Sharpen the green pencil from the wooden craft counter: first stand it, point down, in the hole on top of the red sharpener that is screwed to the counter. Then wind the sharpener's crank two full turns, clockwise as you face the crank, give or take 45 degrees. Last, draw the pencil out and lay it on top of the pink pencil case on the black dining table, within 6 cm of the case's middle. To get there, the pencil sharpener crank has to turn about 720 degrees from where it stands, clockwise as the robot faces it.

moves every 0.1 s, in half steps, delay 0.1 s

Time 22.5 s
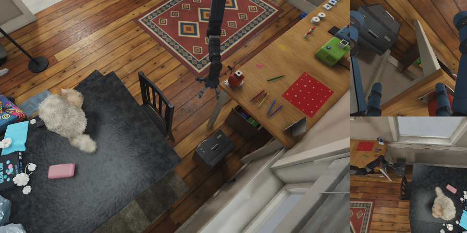C567 R551771417500600500577500564150t500414647i586500647m500586647r414500647e554710484

hold
R510494494500498500500t500504500i496500500m500496500r504500500
R527488485500496500500t500507500i493500500m500493500r507500500
R545478476500494500500t500510500i490500500m500490500r510500500
R557472472500494500500t500510500i490500500m500490500r510500500
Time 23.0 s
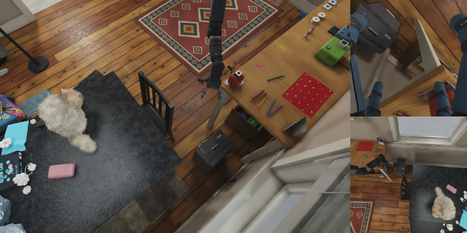C567 R555770415500600500576500565144t500420647i580500647m500580647r420500647e555710483

R569468471500492500500t500509500i490500500m500490500r510500500
R577464471500492500500t500506500i490500500m500490500r510500500
R583462475500492500500t500505500i489500500m500489500r511500500
R587462479500490498500t500505500i489500500m500489500r511500500
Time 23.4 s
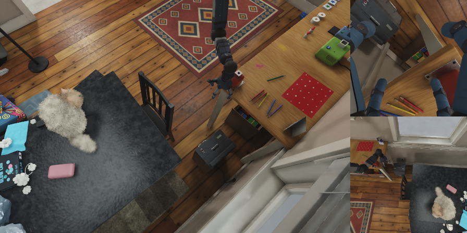C567 R571762409499600500572501570121t500431647i567500647m500567647r433500647e560707476

R589462485500490498500t500507500i489500500m500489500r511500500
R588462489500492500500t500508500i489500500m500489500r511500500
R588464493500492500500t500508500i489500500m500489500r511500500
R588464497502492498500t500508500i489500500m500489500r511500500
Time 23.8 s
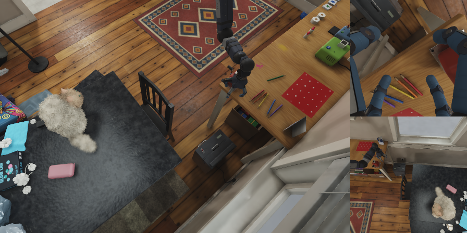C567 R590754406499600499567501574099t500439647i554500647m500554647r446500647e568702469

R588464503502492498500t500508500i488500500m500488500r512500500
R588464507500492500500t500508500i488500500m500488500r512500500
R588466513500492500500t500509500i488500500m500488500r512500500
R587466517500492498500t500510499i488500499m500488499r512500499
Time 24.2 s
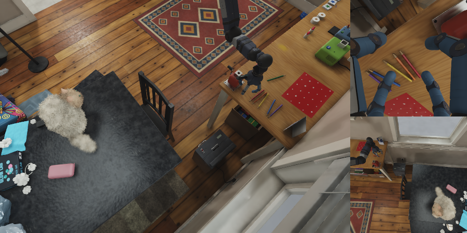C567 R610746406499600500562501578076t500449647i541500647m500541647r459500647e578697465

R587468521500492498500t500511500i494500500m500494500r506500500
R587468525500494500500t500511500i494500500m500494500r506500500
R587468527500494500500t500511500i496500500m500496500r504500500
R585470533500492500500i499500500m500499500r501500500
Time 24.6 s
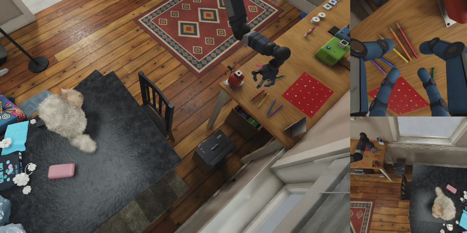C567 R629739411499600500558501581053t500462647i532500647m500532647r468500647e589691464

R583472537500492498500t500509497i485500495m500485495r515500495
R580472541502494498500t500501500i499500500m500499500r501500500
R578474547502494500500t500501500i499500500m500499500r501500500
R578476551500494500500t500509498i491500496m500491496r509500496
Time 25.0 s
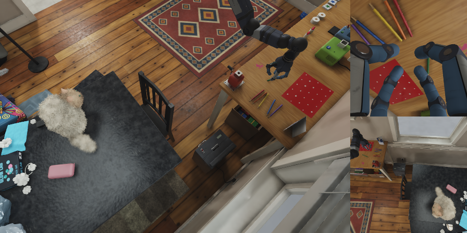C567 R648732420500600500553500585039t500470646i525500645m500524645r476500645e600685466

R574478555500492500500t500502501i503500501m500503501r497500501
R568480559500492498500
R560482558500494498500
R552486556500494500500
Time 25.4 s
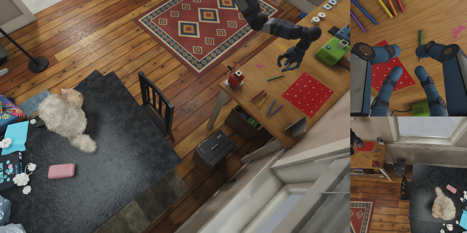C567 R663728432500600500549500587038t500472647i527500646m500527646r473500646e610680470

R544488550t500499500
R534492545500496500500
R527494537
R521496531502496500500
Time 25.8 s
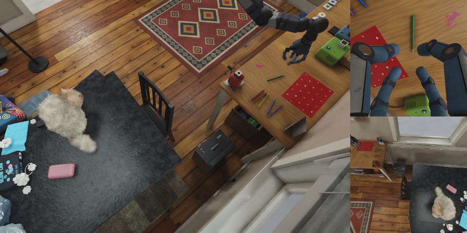C567 R672726443499600499546501589041t500471647i528500647m500528647r472500647e616677476

R513498521
hold
hold
hold
R500504500
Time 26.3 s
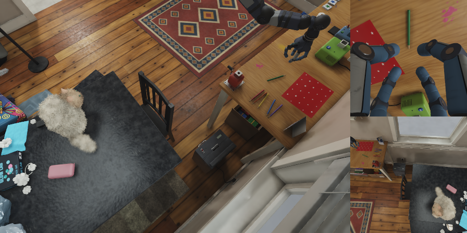C567 R675725446499600500545500590042t500471647i528500647m500528647r472500647e618677478

R500514500e498516500
R500526500e498530500
R500536500e498540500
R500544500e498544500
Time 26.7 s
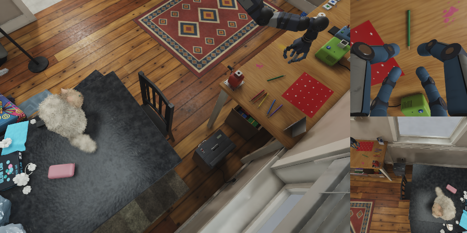C567 R675729446499600500545500590042t500471647i528500647m500528647r472500647e617680478

R500556500e496548502
R500554500e498548502
R500548500e498546502
R500542500e498546500
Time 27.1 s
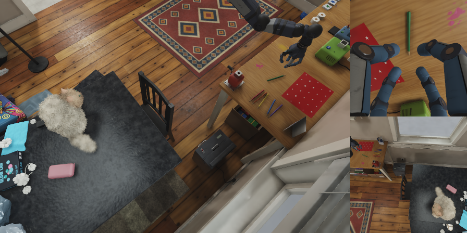C567 R675740446499600500545500590042t500471647i528500647m500528647r472500647e617690478

R500544500e498546500
R500544500e498546500
R500544500e498546500
R500544500e498546500
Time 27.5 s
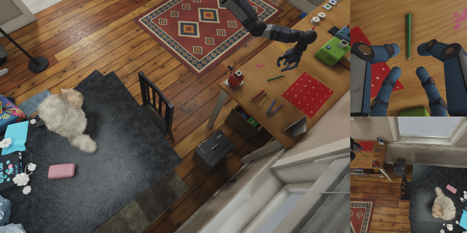C567 R675750446500600500545500590042t500471647i528500647m500528647r472500647e617700478

R500544500e498546500
R500544500e498546500
R500544500e500544500
R500536500e500542500
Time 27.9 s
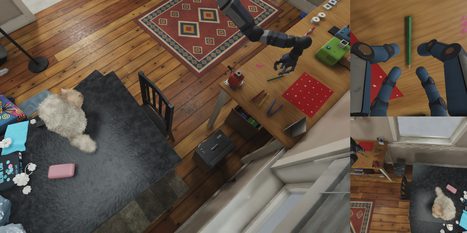C567 R675759446500600500545500590042t500471647i528500647m500528647r472500647e617710478

R500524500e500536500
R502512500
hold
hold
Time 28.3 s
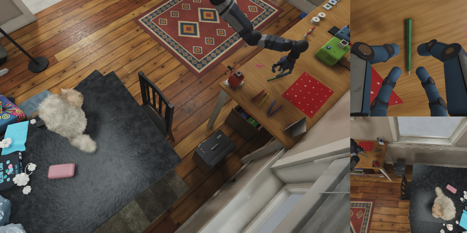C567 R675765446499600500545500590042t500471647i528500647m500528647r472500647e618717478

hold
hold
R498518500
R498534500
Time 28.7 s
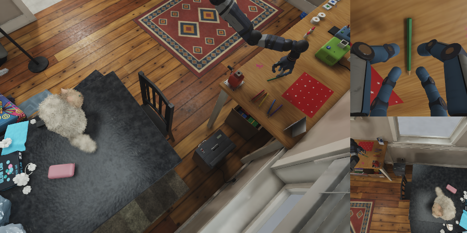C567 R675765446500600500545500590042t500471647i528500647m500528647r472500647e618716478

R498542502
R500544502
R500542502
R500538500
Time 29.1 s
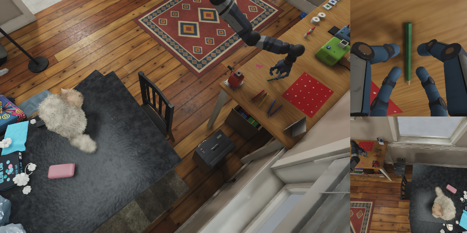C567 R674775447499600500545500590042t500471647i528500647m500528647r472500647e617718478

R500532500
R498526500
R500520500
R500516500
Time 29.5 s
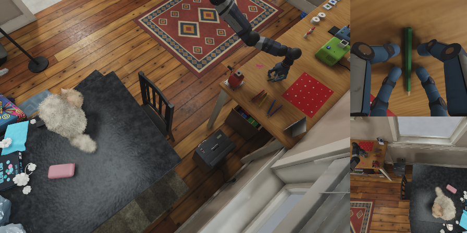C567 R674781447499600500545500590042t500471647i528500647m500528647r472500647e616719479

R500508500
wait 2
Rt500504500i496500500m500497500r503500500
Rt500505500i495500500m500495500r505500500
Rt500505500i495500500
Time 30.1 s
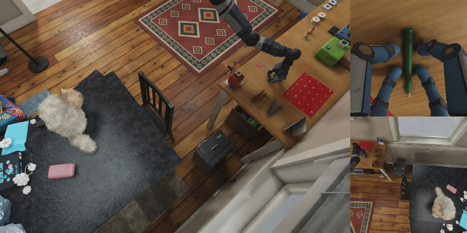C567 R675782447500600500545500590039t500473647i527500647m500528647r473500646e616719479

Rt500505500i495500500m500495500r505500500
Rt500505500i495500500m500495500r505500500
Rt500505500i495500500m500495500r505500500
Rt500505500i495500500m500495500r505500500
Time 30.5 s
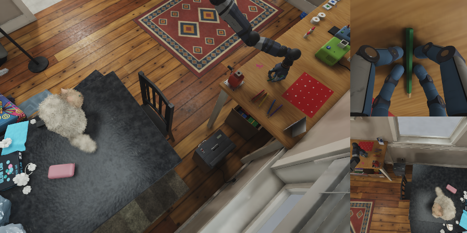C567 R675782446500600500545500589027t500479647i522500647m500522647r479500647e616719479

Rt500505500i495500500m500495500r505500500
Rt500505500i495500500m500495500r505500500
Rt500505500i494500500m500495500r505500500
Rt500505500i494500500m500495500r505500500
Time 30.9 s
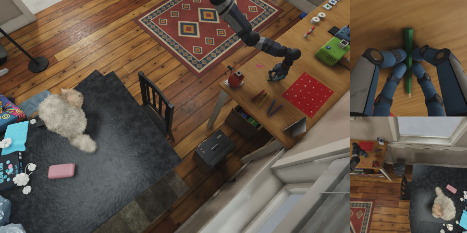C567 R675782446500600500545500589016t500484647i517500647m500517647r484500647e616719479

Rt500502499i498500499m500498499r502500499
Rt500505497i493500496m499493496r507500496
Rt500505496i492499495m499492495r507501495
Rt500505497m499493497r506501497
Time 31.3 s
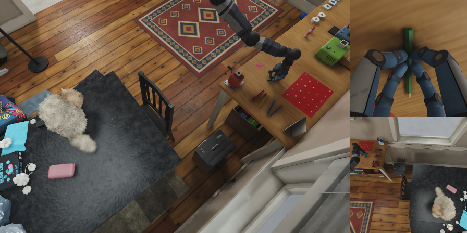C567 R675782446500600500545500589011t500487646i514501646m501514646r488499646e616719478

Rm498495498
Ri495497498r503502499
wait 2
R498492502
R498478502500502498500i496496498m497496498r504503498
R500474500498512496500
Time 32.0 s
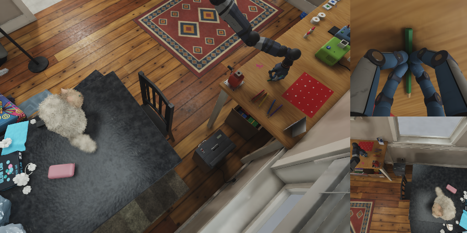C567 R674782447500600500545500590008t500488645i512501645m501512645r489499645e616719479

R500476500496522492500t500504498i494496497m497494497r506504497
R498478500494532488500t500505498i493496497m497493497r507504497
R496480502495540486500t500506497i492496496m497492496r508504496
R498478502497548482500t500506497i490496495m497490495r509504495
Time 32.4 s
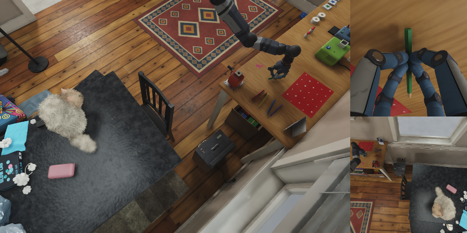C567 R674776447506600497558499581008t500488645i512501645m501512645r489499645e613724480

R498474502497554478500t500507497i489495494m496489494r510504494
R498474502499558474500t500507496i488495493m496488493r511504493
R496472502501560472500
R496472502503560472500
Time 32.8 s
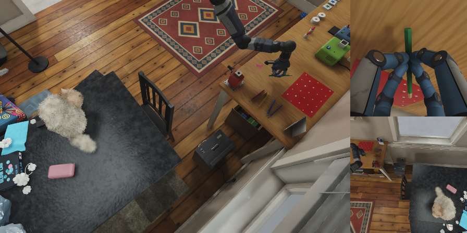C567 R674770447520598490584489553007t500489645i512501645m502512645r489499645e607732484

R496472502505558470500
R496472502509558468500
R496472502511558466500
R496472502513556464500
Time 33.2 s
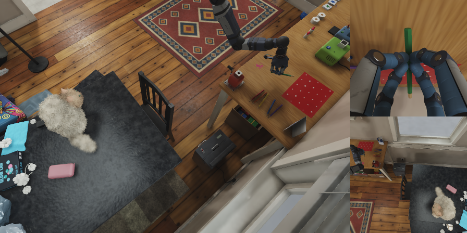C567 R674764447535592481594467510007t500489645i512501645m502512645r489499645e600738487

R496474504515554463500i488494493m495488493r511505494
R496474504517552463500
R494472504519552463500
R494472502522550461500
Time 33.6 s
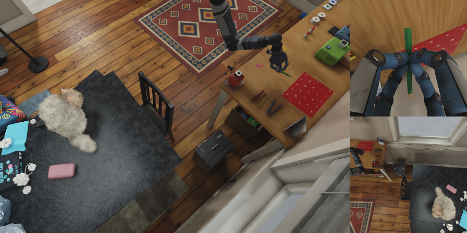C567 R673757447550583473577444469007t500489645i512501645m502512645r489499645e593743491

R494474502524548459500
R496474504526546457500t500506497i488493493m494488493r511506494
R494472504528544457500
R494472504530542455500t500507496i488499493m498488493r512501493
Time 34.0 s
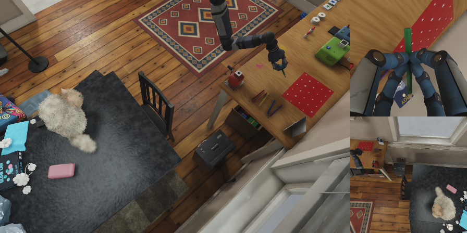C567 R672751448562571466539434435007t500489645i512501645m502512645r489499645e587747495

R496474504530538455500
R496480504523530465500
R498488502513516480500
hold
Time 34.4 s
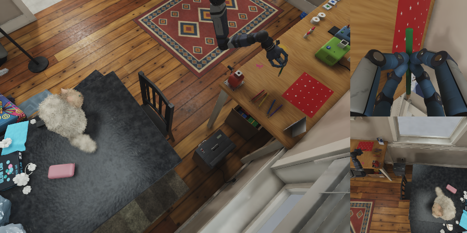C567 R671745449572557461499444417006t500490644i511502645m502511645r490498644e581750500

hold
Ri488497493r511503494
hold
hold
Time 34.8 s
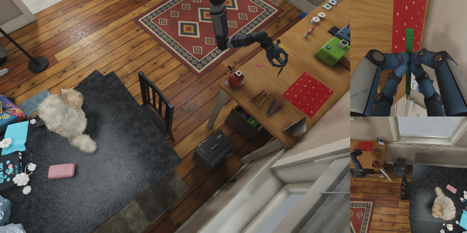C567 R671744449573556460495446416005t500490644i511502645m502511645r490498644e580750500

R498494492504508492500
R497488482509514484500
R497484476511518476500i488496494m498489494r511504494
R497478472515522471500
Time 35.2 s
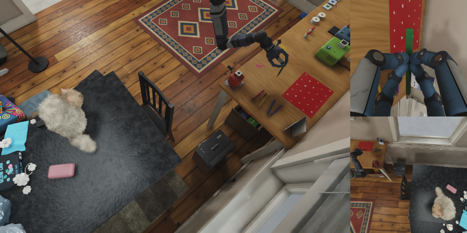C567 R671743447574553458488449415005t500490644i511502645m502511644r490498644e580751500

R495474474521522463500
R497470476524522457500
R497472484528518455500
R498472492530514453500
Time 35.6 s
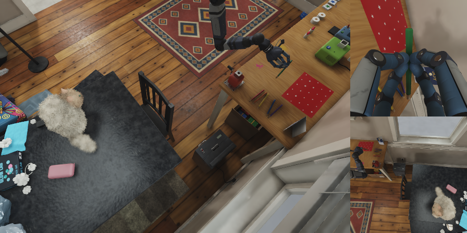C567 R670737440578539452462469413006t500490644i511502645m502511645r490498644e575752500

R496474496532510453500i488495493
R496476504534506455500
R496478510536502455500
R495480516540498458500
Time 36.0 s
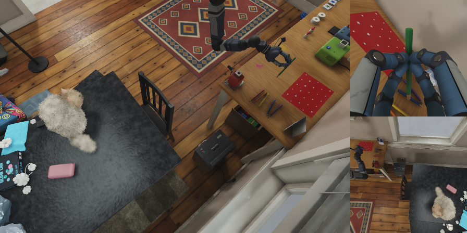C567 R670731440585522452450506414006t500490644i511502645m502511645r490498644e570753501

R495482520542494460500
R495484524542490462500i488494493m497489494r511505494
R493488528539488468500i488498493m498489494r511502494
R493492528537488471500
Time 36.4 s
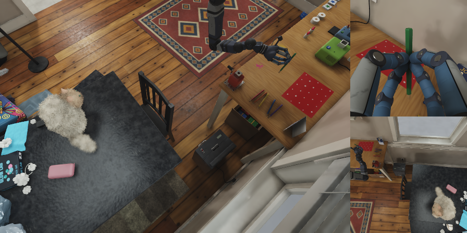C567 R669726444591508460461546420006t500490644i511502645m502511645r490498644e565754502

R495494526533488477500
R495496520525490485500
R498496510512494490500
R500500504504498496500
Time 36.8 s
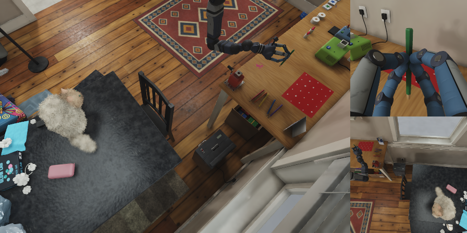C567 R668724450595501469477569431006t500490644i511502645m502511645r490498645e563754504

hold
hold
B499500499
B493497491
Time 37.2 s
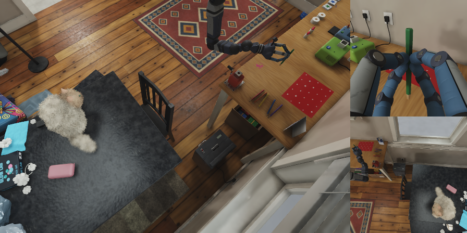C567 R668724451595500470479571433006t500490644i511502645m502511645r490498645e562754504

B481491477
B468485462
B457481449
B449479440
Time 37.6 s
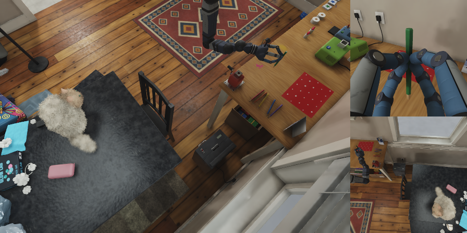C567 R653724446593500462473571434006t500490644i511502645m502511645r490498645e554754507

B446478435
B447478436
B451480442
B459483451
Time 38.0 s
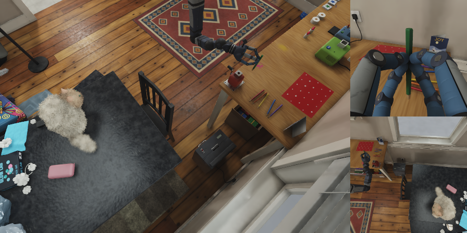C567 R616724441584500445461571441006t500490644i511502645m502511645r490498645e532754520

B471487464
B484493480
hold
hold
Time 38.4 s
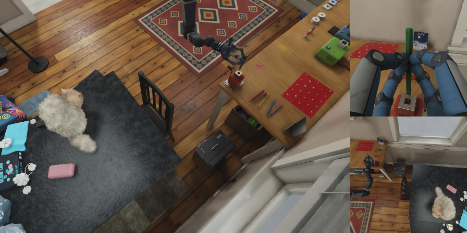C567 R598725442578500437456571445006t500490644i511502645m502511645r490498645e520754530

hold
hold
hold
R500512500498500498500
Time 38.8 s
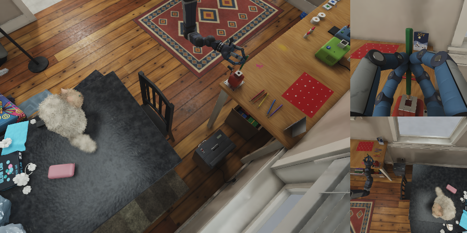C567 R599724442578500438456571445006t500490644i511502645m502511645r490498645e520754529

R500524500496500496500
R498528502496500494500
R498522500
R500512500
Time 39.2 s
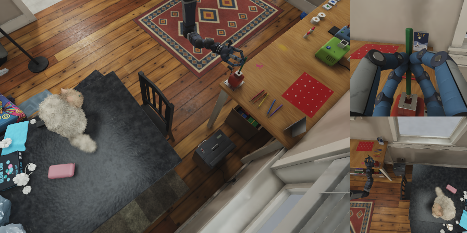C567 R599729442578496438458571443006t500490644i511502645m502511645r490498645e519755532

R500504500
hold
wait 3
R502500498
R502498498
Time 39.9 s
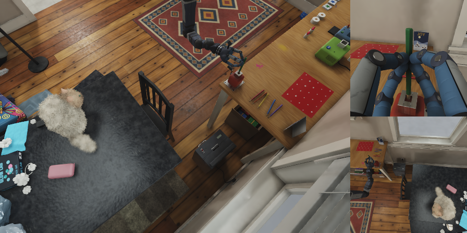C567 R599730442578496438458571443006t500490644i511502645m502511645r490498645e519755533

R502498500
hold
hold
hold
R500510500
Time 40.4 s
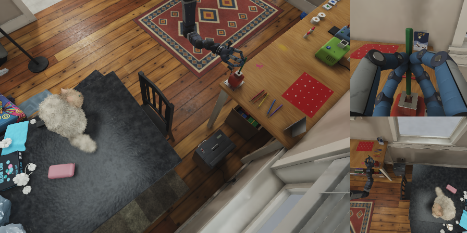C567 R599730442578496438458571443006t500490644i511502645m502511645r490498645e519755533

R500520500
R500526500
R500528500
R500526500
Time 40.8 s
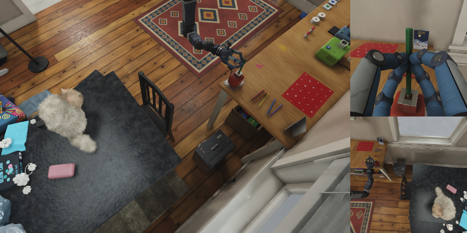C567 R599733442578496438458571443006t500490644i511502645m502511645r490498645e518755534

R500522500
R500516500
R500510500
hold
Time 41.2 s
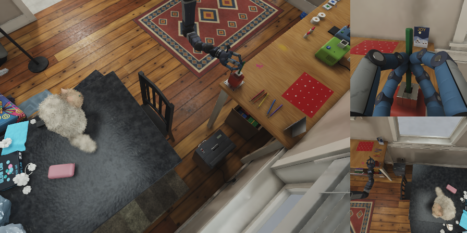C567 R599738442578496438458571443006t500490644i511502645m502511645r490498645e518755536

R500504500500500500500
hold
hold
R500500500t500505498i491498495m499492496r508503496
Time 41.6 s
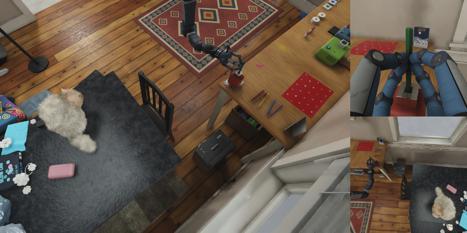C567 R599738442578495438459571443005t500490644i511502645m502511645r490498644e518755536

R500498500t500502499i497499498m500497498r503501498
R498498502t500499500i501500500m500501500r499500500
R498496502
R498498502t500499500i501500500m500501500r499500500
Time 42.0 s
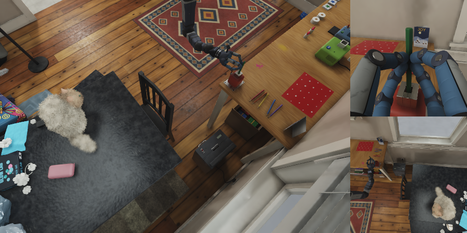C567 R599738442578495438458571443008t500489645i513502645m502512645r489498645e518755536

R496500502t500499500i501500500m500501500r499500500
R490502508t500496500i504500500m500503500r496500500
R483504515t500491501i508499501m499508501r491501501
R477504523502502502500t500488502i511499501m498512502r487501502
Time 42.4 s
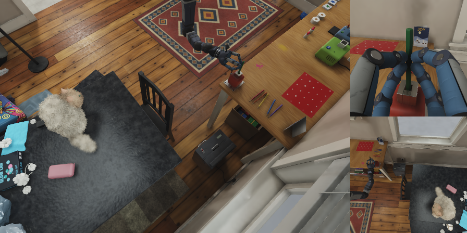C567 R597738443578495438458571443012t500486645i515502645m502514645r487498645e517755537

R473500529504506504500t500487502i513498501m498514502r486502502
R471500537510510508500t500487501i513499501m499514501r486501501
R470502545514514513500
R474514543515518517500
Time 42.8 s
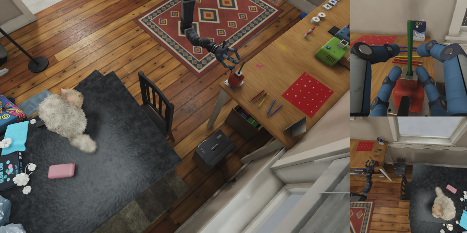C567 R591739450574503433452571449044t500470647i529500647m500529647r471500647e514755545

R481528535515520517500
R489540522512516512500
R496548508510510510500
R498544500506506506500
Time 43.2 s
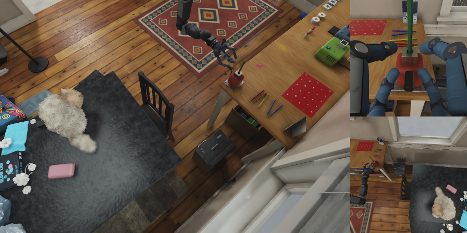C567 R588746457565517426439570463050t500467647i533500647m500533647r467500647e506753553

R500536498
R500530500
R502522498
R500512500
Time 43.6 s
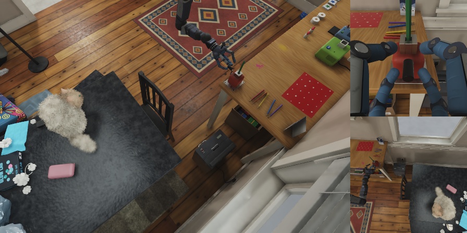C567 R587754456563520425437569465050t500467647i533500647m500533647r467500647e505753553

R500504500
hold
hold
R492494492
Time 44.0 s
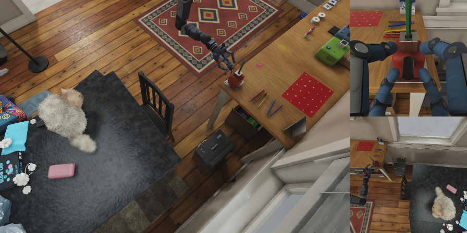C567 R588755456563520425437569465050t500467647i533500647m500533647r467500647e504753553

R483488483
R471492475
R463500469
R461514466r501502500
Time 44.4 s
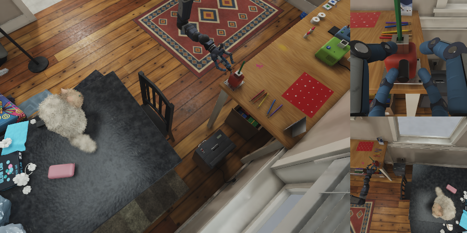C567 R583753452563520425437570465050t500467647i533500647m500533647r466499647e507753554

R463526469
R471536475
R479544481
R488550492r501502500
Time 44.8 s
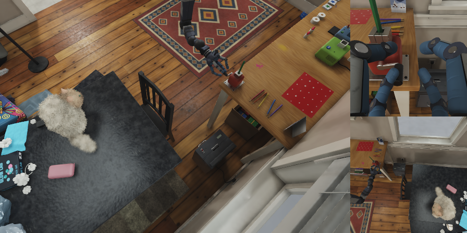C567 R576759446563520425437570465050t500467647i533500647m500533647r466499647e513754554

R498554498
R510552506r501503500
R519546515
R527538523
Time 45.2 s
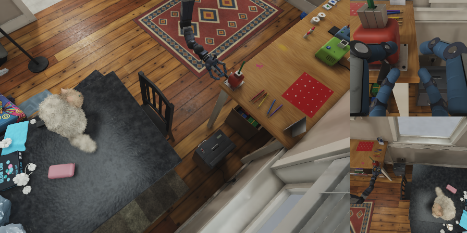C567 R576770446563520425437570465050t500467647i533500647m500533647r468501647e513754554

R533530529r499500500
R539516532r498499500
R541502534r498498500
R541488534
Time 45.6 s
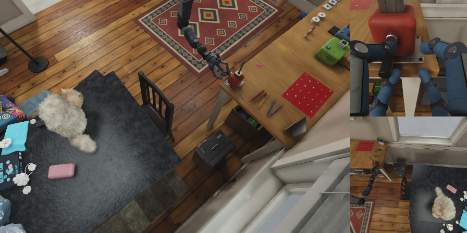C567 R584776453563520425437569465050t500467647i533500647m500533647r468503646e508753555

R537476531r498497500
R529464527
R523456521r499496500
R514450511
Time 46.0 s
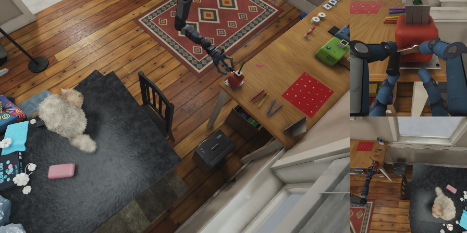C567 R591770459563520425437569465050t500467647i533500647m500533647r466502647e503753552

R504446502
R492448494r502497500
R483452485r503498500
R473460475
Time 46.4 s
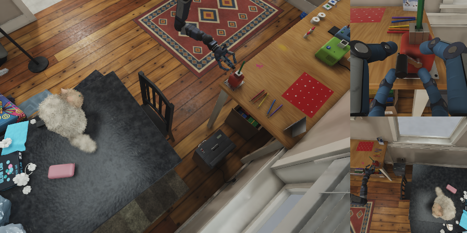C567 R591759459563520425437569465050t500467647i533500647m500533647r464499647e502753551

R467468471r504500499
R463482467r504501499
R459496464r504502499
R459510466
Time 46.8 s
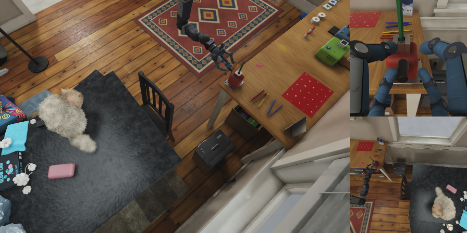C567 R584753453563520425437569465050t500467647i533500647m500533647r466498647e507753554

R463522469r503503499
R469534475
R475544479
R484550487r501503500
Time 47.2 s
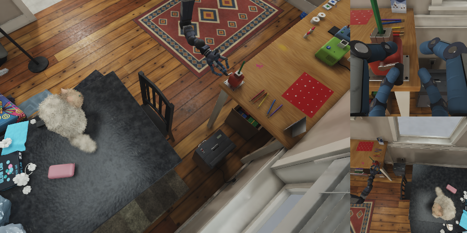C567 R576759446563520425437570465050t500467647i533500647m500533647r469499646e513754554

R496552496r500503501
R508552506r499502501
R518550513r498502501
R525542519
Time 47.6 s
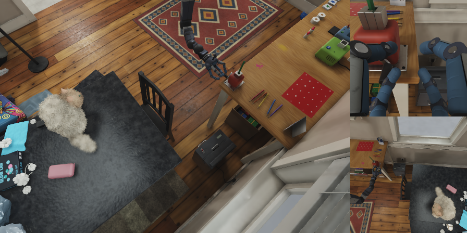C567 R576770446563520425437570465050t500467647i533500647m500533647r470501646e513754554

R533532527r497500501
R539518532r496499500
R541506534
R539492534r497498500
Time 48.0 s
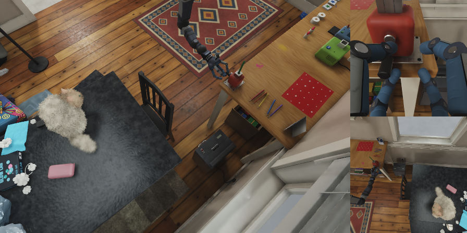C567 R583776452563520425437569465050t500467647i533500647m500533647r467503647e508753555

R537480533r498497500
R533468529
R525458521r499497500
R516450513r500497500
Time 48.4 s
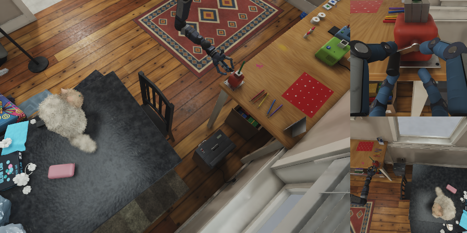C567 R591771459563520425437569465050t500467647i533500647m500533647r465502647e503753552

R508446504r501497500
R496446496r502497500
R486450487r503497500
R475458479r504498500
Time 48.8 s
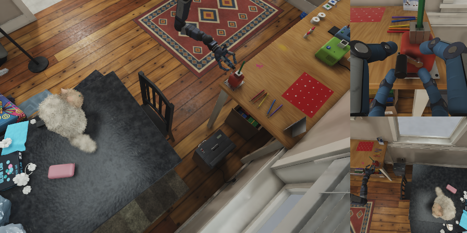C567 R591759459563520425437569465050t500467647i533500647m500533647r464499647e502753551

R469466473r505499499
R473480477
R481492483r505501499
R488498490r504502499
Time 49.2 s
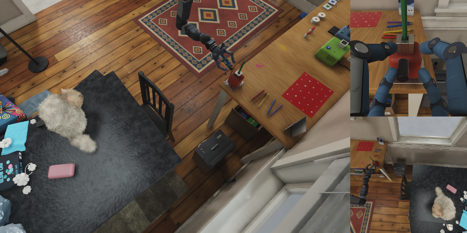C567 R586753454563520425437569465050t500467647i533500647m500533647r466497647e506753554

Rr503503499
hold
Rr502503499
hold
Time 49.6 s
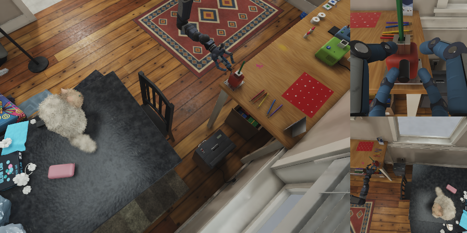C567 R585753453563520425437570465050t500467647i533500647m500533647r468499646e507753554

Rr501502500
R498502500r500502500
hold
Rr499502500
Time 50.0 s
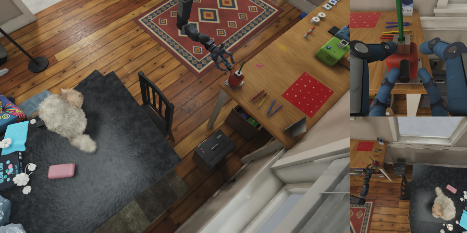C567 R585753453563520425437570465050t500467647i533500647m500533647r469500646e507753554

hold
hold
R502488502498502500500t500504500i496500500m500496500r503501501
R508474502496506498500t500505499i493500498m500493498r505501499
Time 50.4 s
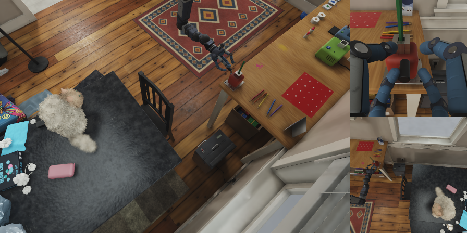C567 R585753453563520425437570465050t500467647i533500647m500533647r468500646e507753554

R516462501492512496500t500514494i479500491m500479492r520500492
R524460499488518494500t500523489i467500482m500468483r532499483
R532466495486522491500t500498501i505500502m500504502r496499502
R536472491486526491500r485500507
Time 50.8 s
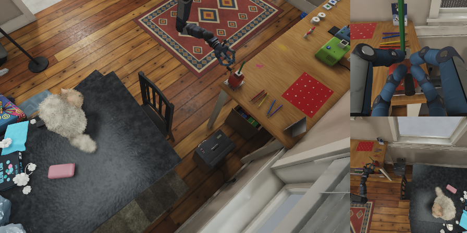C567 R588745453556512418436570467008t500485639i509500637m500510637r491500637e505754549

R539476487486526491500
R537480481488522492500t500495502
R531484473492514496500i503500501
R525488469496508498500
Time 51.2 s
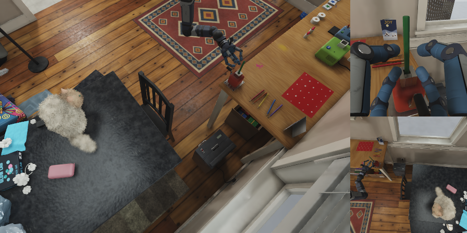C567 R596740450542501409436571471041t500472646i528500646m500528646r472500646e517755539

R519494471
R515498473
R509500478
R507500484
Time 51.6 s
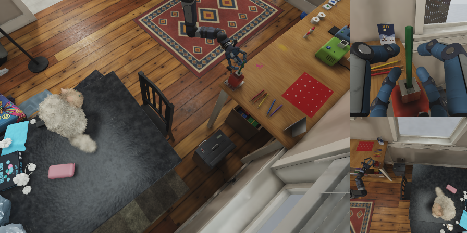C567 R600739443539499408435571472041t500471646i529500647m500528646r471500646e525754536

R504500492
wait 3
Rt500501500i498500500m500499500r501500500
Rt500505500i495500500m500496500r505500500
Ri495500500
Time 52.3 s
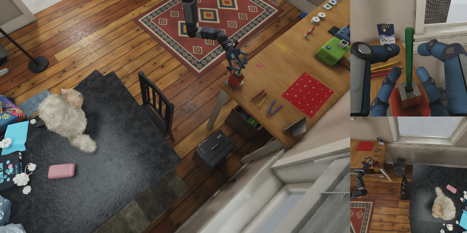C567 R601739442540500408435571472041t500471646i529500647m500528646r472500646e526754535

Rt500504500i495500500m500495500r505500500
Rt500504500i495500500m500495500r505500500
Rt500504500i495500500m500495500r505500500
Rt500504500i494500500m500495500r505500500
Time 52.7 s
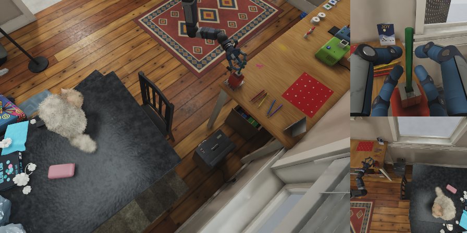C567 R601739442540500408435571472031t500477646i523500647m500523646r477500647e526754535

Rt500504500i494500500m500495500r505500500
Rt500504500i494500500m500495500r505500500
Rt500504500i494500500m500495500r505500500
Rt500505500i494500499m500495500r505500500
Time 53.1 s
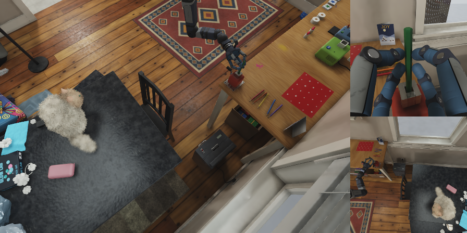C567 R601739442540500408435571472020t500482646i517500647m500518647r483500647e526754535

Rt500501500i497499499m499498499r502500499
Rt500501499i497499498m499498498r503501498
Ri497498498
hold
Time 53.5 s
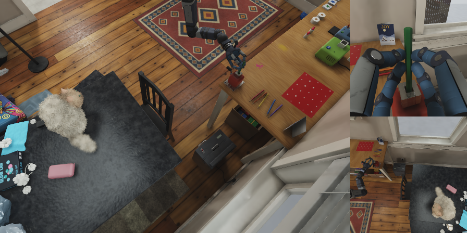C567 R601739442540500408435571472016t500483647i515501647m501516647r484499647e526754535

Rr502501499
hold
R500498500t500502499i495498498m499497499r504502498
R500488500t500506498i491498496m499492497r509502496
R500476500t500506497i490498495r509502495
R500466500
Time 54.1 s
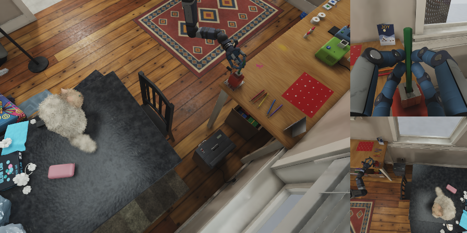C567 R600738442540500408435571472015t500484646i514501647m501515646r485500646e526754535

R500460500i491497495m498493497r509502496
R502458498506496502500m497493497
R504464496514492507500i491496496r508503497
R504476492515484515500i491495496
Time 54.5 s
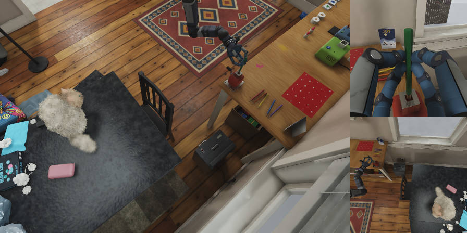C567 R601730442541502409435571472013t500485646i513502646m502514646r486499646e530754534

R504488492515476521500
R502494492509472530500
R504496494501468538500
R504498494495470538500
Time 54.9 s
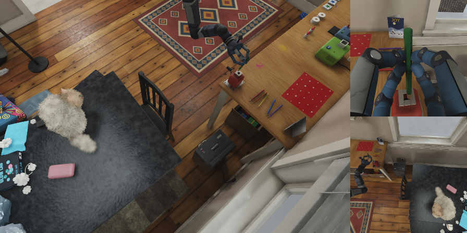C567 R602727440553518417429563468013t500485646i513501647m502514646r486499646e532753529

R502500494493476536500
R504502494493480536500i491495495m496494497r508504496
R506502494491480536500
R506504496488480540500
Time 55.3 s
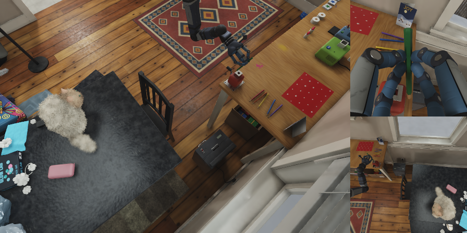C567 R603727439561531427422539452013t500485646i513501647m501514646r486499646e532752523

R506504494488482544500
R508504496488484540500i491494496e529486473
R506504498491484532500e527488483
R506504500493484530500
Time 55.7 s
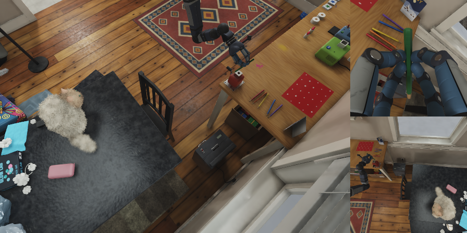C567 R603728437559543431421510439013t500485646i513501646m501514646r486499646e536749516

R506504496491480536500
R506506492486474545500
R506508494486470549500i491494495m495494497r508505496
R504510492486468549500
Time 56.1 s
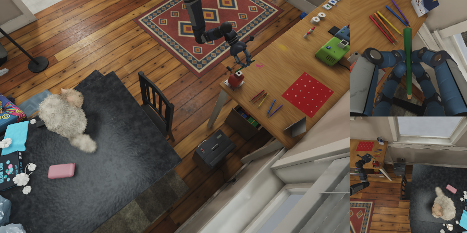C567 R605730437555554436433484428013t500485646i513501647m501514646r486499646e541746511

R504510494486466547500
R504508494488464546500
R504508494488462546500
R506508494488460546500
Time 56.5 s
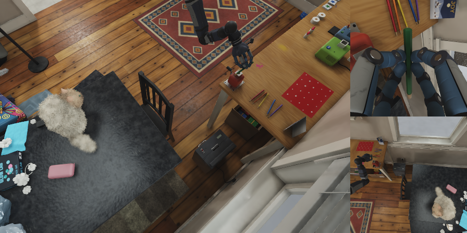C567 R606732436549567444464456417013t500485646i513501646m501514646r486499646e547741504

R504510494490458544500
R506510494490456542500
R506510494492454540500
R504508494492454540500
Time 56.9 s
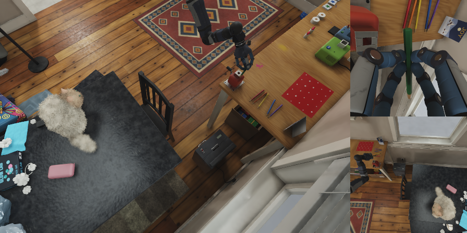C567 R606735435541577452508444417013t500485646i513501646m501514646r486499646e551736499

R504508494491454536500
R504510496489456530500m494494497r508506496
R504508496489464522500
R502506498489472514500
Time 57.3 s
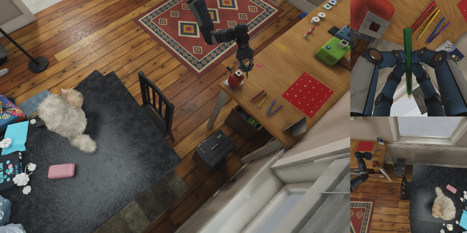C567 R607737434535585460550447432013t500485646i513501646m501514646r486499646e555731495

R500504498494482508500
hold
hold
hold
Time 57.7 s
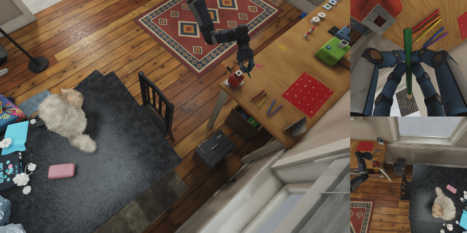C567 R608738433534585461563448442013t500485646i513501646m501514646r486499646e555731495

B502500499
B506496493
B514490483
B522484472
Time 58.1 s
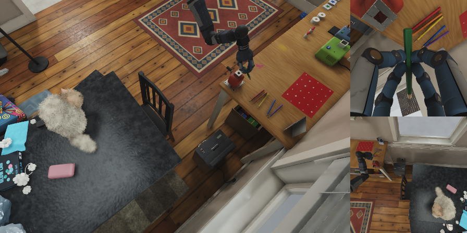C567 R606738430534585460562448441013t500485646i513501646m501514646r486499646e554731493

B529478462
B535473453
B541468446
B545465440
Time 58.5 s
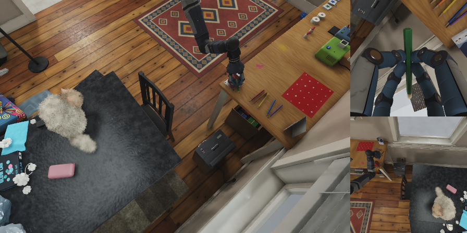C567 R585738404529585456554448434013t500485646i513501646m501514646r486499646e544731475

B548462435
B551459431
B552457429
B552457429
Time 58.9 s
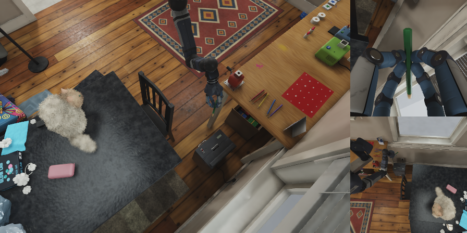C567 R546738367519585451539448424013t500485646i513501646m501514646r486499646e521731446

B552459430
B550461433
B546463437
B542466443
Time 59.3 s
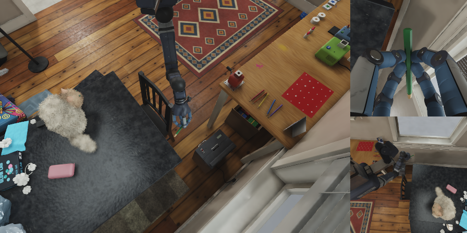C567 R498738338509585448523448418013t500485646i513501646m501514646r486499646e489731420

R502500502 B537471450
B532476458
B525482467
B517488477
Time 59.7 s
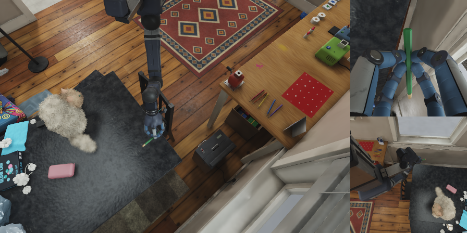C567 R462738324501585448510448415013t500485646i513501646m501514646r486499646e463731406

B509493488
B505498495
B508501492
B517503481
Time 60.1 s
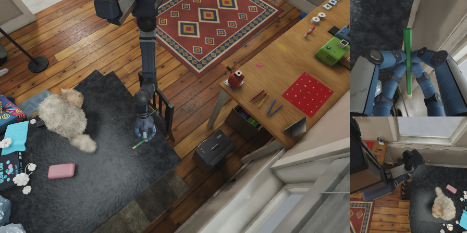C567 R453738322499585448507448415013t500485646i513501646m501514646r486499646e455731403

B528503470
B538504460
B546504451
B553504444
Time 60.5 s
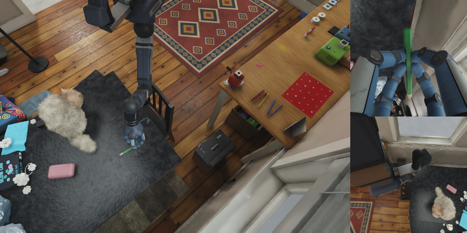C567 R435738310494585448499448415013t500485646i513501646m501514646r486499646e447731392

B559504438
B563504433
B565504429
B567504428
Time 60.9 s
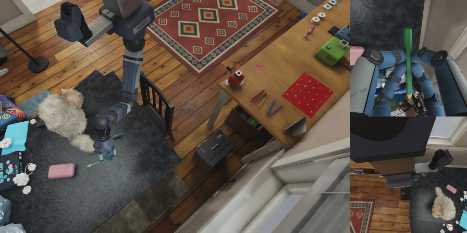C567 R396738293484585450482448417013t500485646i513501646m501514646r486499646e425731372

B567505428
B566505429
B563504433
B558504438
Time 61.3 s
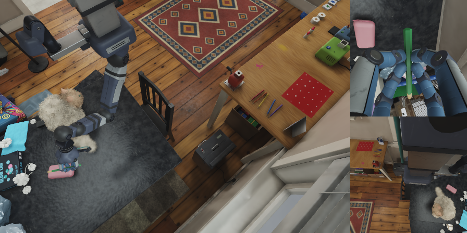C567 R350738283473585455464448423013t500485646i513501646m501514646r486499646e395731354

B552504444
B545504451
B537503460
B528503469
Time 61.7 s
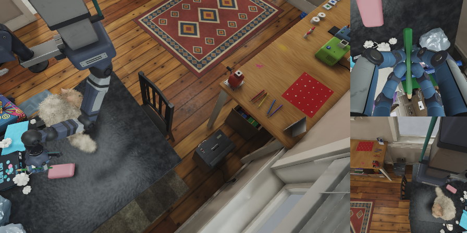C567 R314738282466585460452448429013t500485646i513501646m501514646r486499646e369731344

B519502479
B509501490
hold
hold
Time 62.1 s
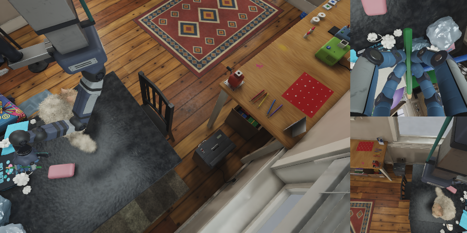C567 R302738283464585462448448432013t500485646i513501646m501514646r486499646e358731342

R500500500500500502500
hold
hold
R500502500
R500508500e500508500
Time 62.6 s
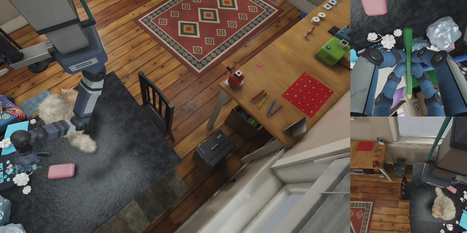C567 R303738283464585462449448432013t500485646i513501646m501514646r486499646e358731342

R500520500e500520500
R500534500e500534500
R500544500e502542502
R500550500e504546504
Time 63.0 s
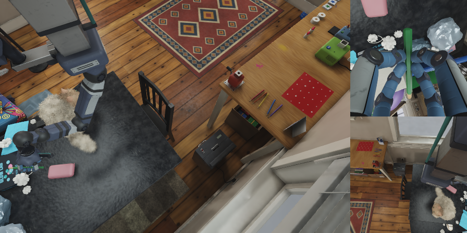C567 R303742283464585462449447432013t500485646i513501646m501514646r486499646e358736342

R500546500e502542502
R500540500e500540500
R500538500e500540500
R500538500e500540500
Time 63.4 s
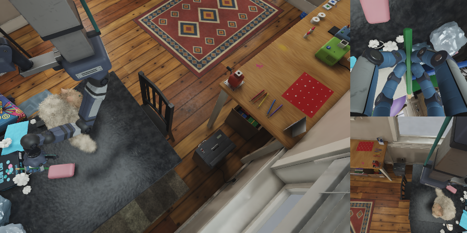C567 R303753283464585462449448432013t500485646i513501646m501514646r486499646e359745343

R500540500e500540500
R500540500e500540500
R500538500e500540500
R500538500e500540500
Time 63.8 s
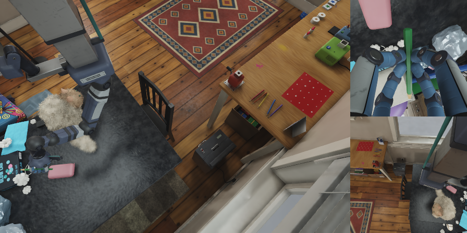C567 R303761283464585462449447432013t500485646i513501646m501514646r486499646e359754343

R500538500e500540500
R500540500e500540500
R500538500e498538500
R500532500e496536498
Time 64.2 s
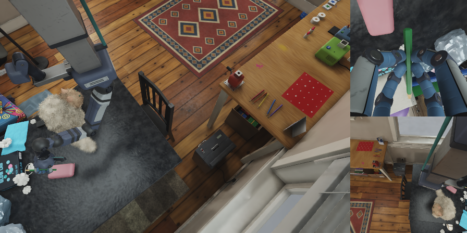C567 R303770283464585462449447432013t500485646i513501646m501514646r486499646e359763343

R500520500e496528496
R500508500
hold
hold
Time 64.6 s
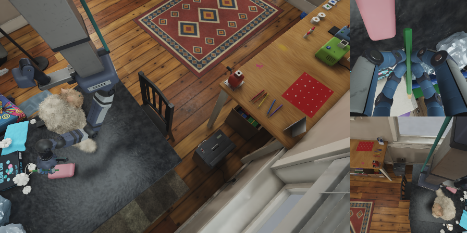C567 R303775283464585462449447432013t500485646i513501646m501514646r486499646e358768342

hold
hold
R498520502504500496500
R498538506508502492500
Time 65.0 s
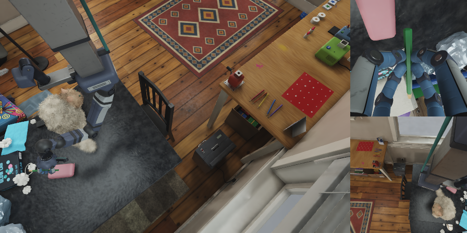C567 R303775283464585462449448432013t500485646i513501646m501514646r486499646e358768342

R498542508512502488500
R496542506519500483500
R494540502521500479500
R496536502523500479500
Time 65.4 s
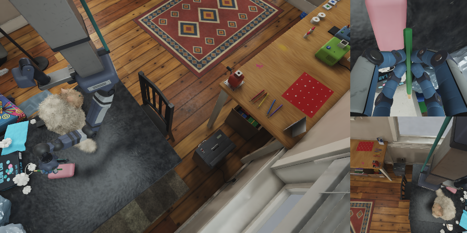C567 R302785285473592473443462427013t500485646i513501646m501514646r486499646e357767342

R498534504523500481500
R496532504521502481500
R496532504519502483500
R496532504517500483500
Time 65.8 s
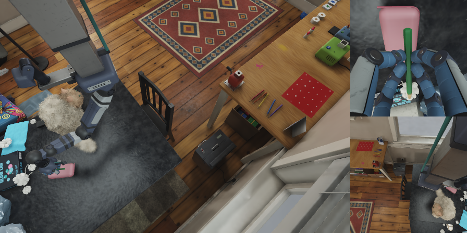C567 R302793286488599488438483423013t500485646i513501646m501514646r486499646e352760338

R498536504515500485500
R496540504512500488500
R498544504508500492500
R498546504
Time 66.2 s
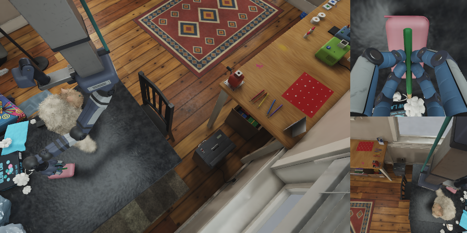C567 R301801287499600499438498422013t500485646i513501646m501514646r486499646e348753335

R500542502500502500500
R500538502
R500532500
R500528500
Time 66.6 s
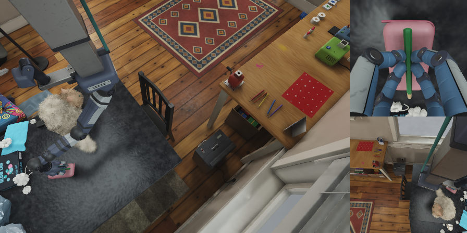C567 R301810288499600500437500423013t500485646i513501646m501514646r486499646e349754335

R500522500
R500516500
hold
R500508500
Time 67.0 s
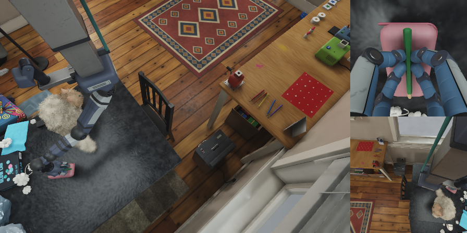C567 R301814288499600500437499423013t500485646i513500646m501514646r486499646e349754335

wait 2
R502504502t501504498i494497498m497495498r506503497
R502502502t500501499i498499499m498498499r502501499
R502500502t500499500i501500500m500501500r499500500
hold
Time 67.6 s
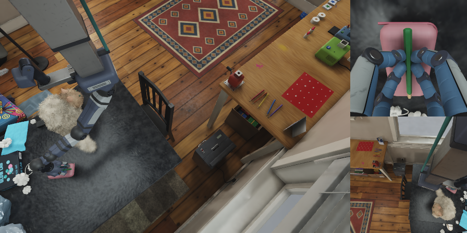C567 R301814288499600500437499422014t500484646i513501646m501514646r486499646e349755335

R500498500t500499500i501499500m500501500r499501500
R500494500t500499500i501499500m499501500
R500482500t500497500i503499500m499503500r497501500
R500470500t500492500i509498500m499509500r491501500
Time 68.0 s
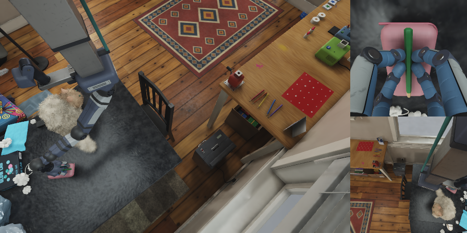C567 R301813288499600500437499422017t500483646i515501646m502516646r484499646e349755335

R500460500496500504500t500489500i513499500m499512500r487501500
R500454500490500510500t500490500i512499500m499512500r488501500
R504450502485500515500
R504446502483500517500
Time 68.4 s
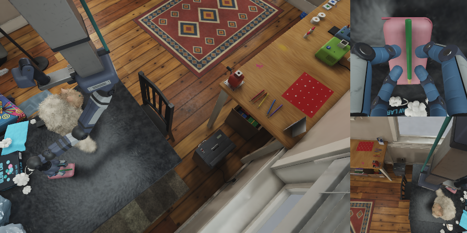C567 R301805288496600496437494423038t500472646i526500646m501526646r473500646e350757337

R502450502483500515500t500500501
R500460502487500514500
R500476502494500508500
Rm500500501
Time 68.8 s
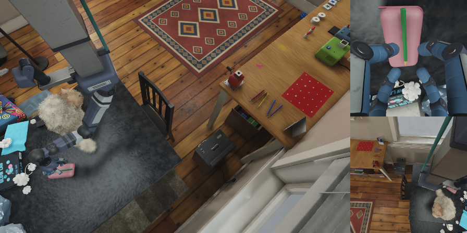C567 R301794288483597484439477424044t500470647i530500646m500530646r470500646e354763340

hold
hold
hold
hold
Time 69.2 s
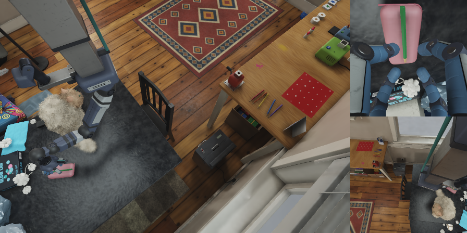C567 R301793288483597483439476424044t500470647i530500646m500530647r470500646e354764340

hold
hold
hold
hold
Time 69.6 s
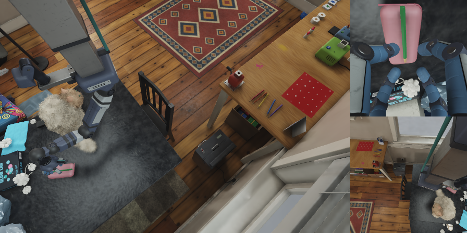C567 R301793288483597484439476424044t500470647i530500646m500530647r470500646e354763340

hold
hold
hold
hold
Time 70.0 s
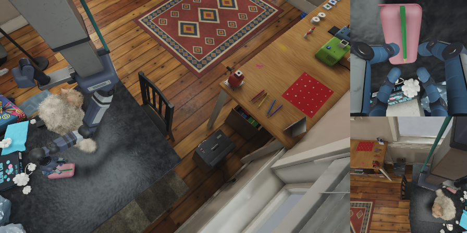C567 R301793288483597484439476424044t500470647i530500646m500530647r470500646e354763340

done
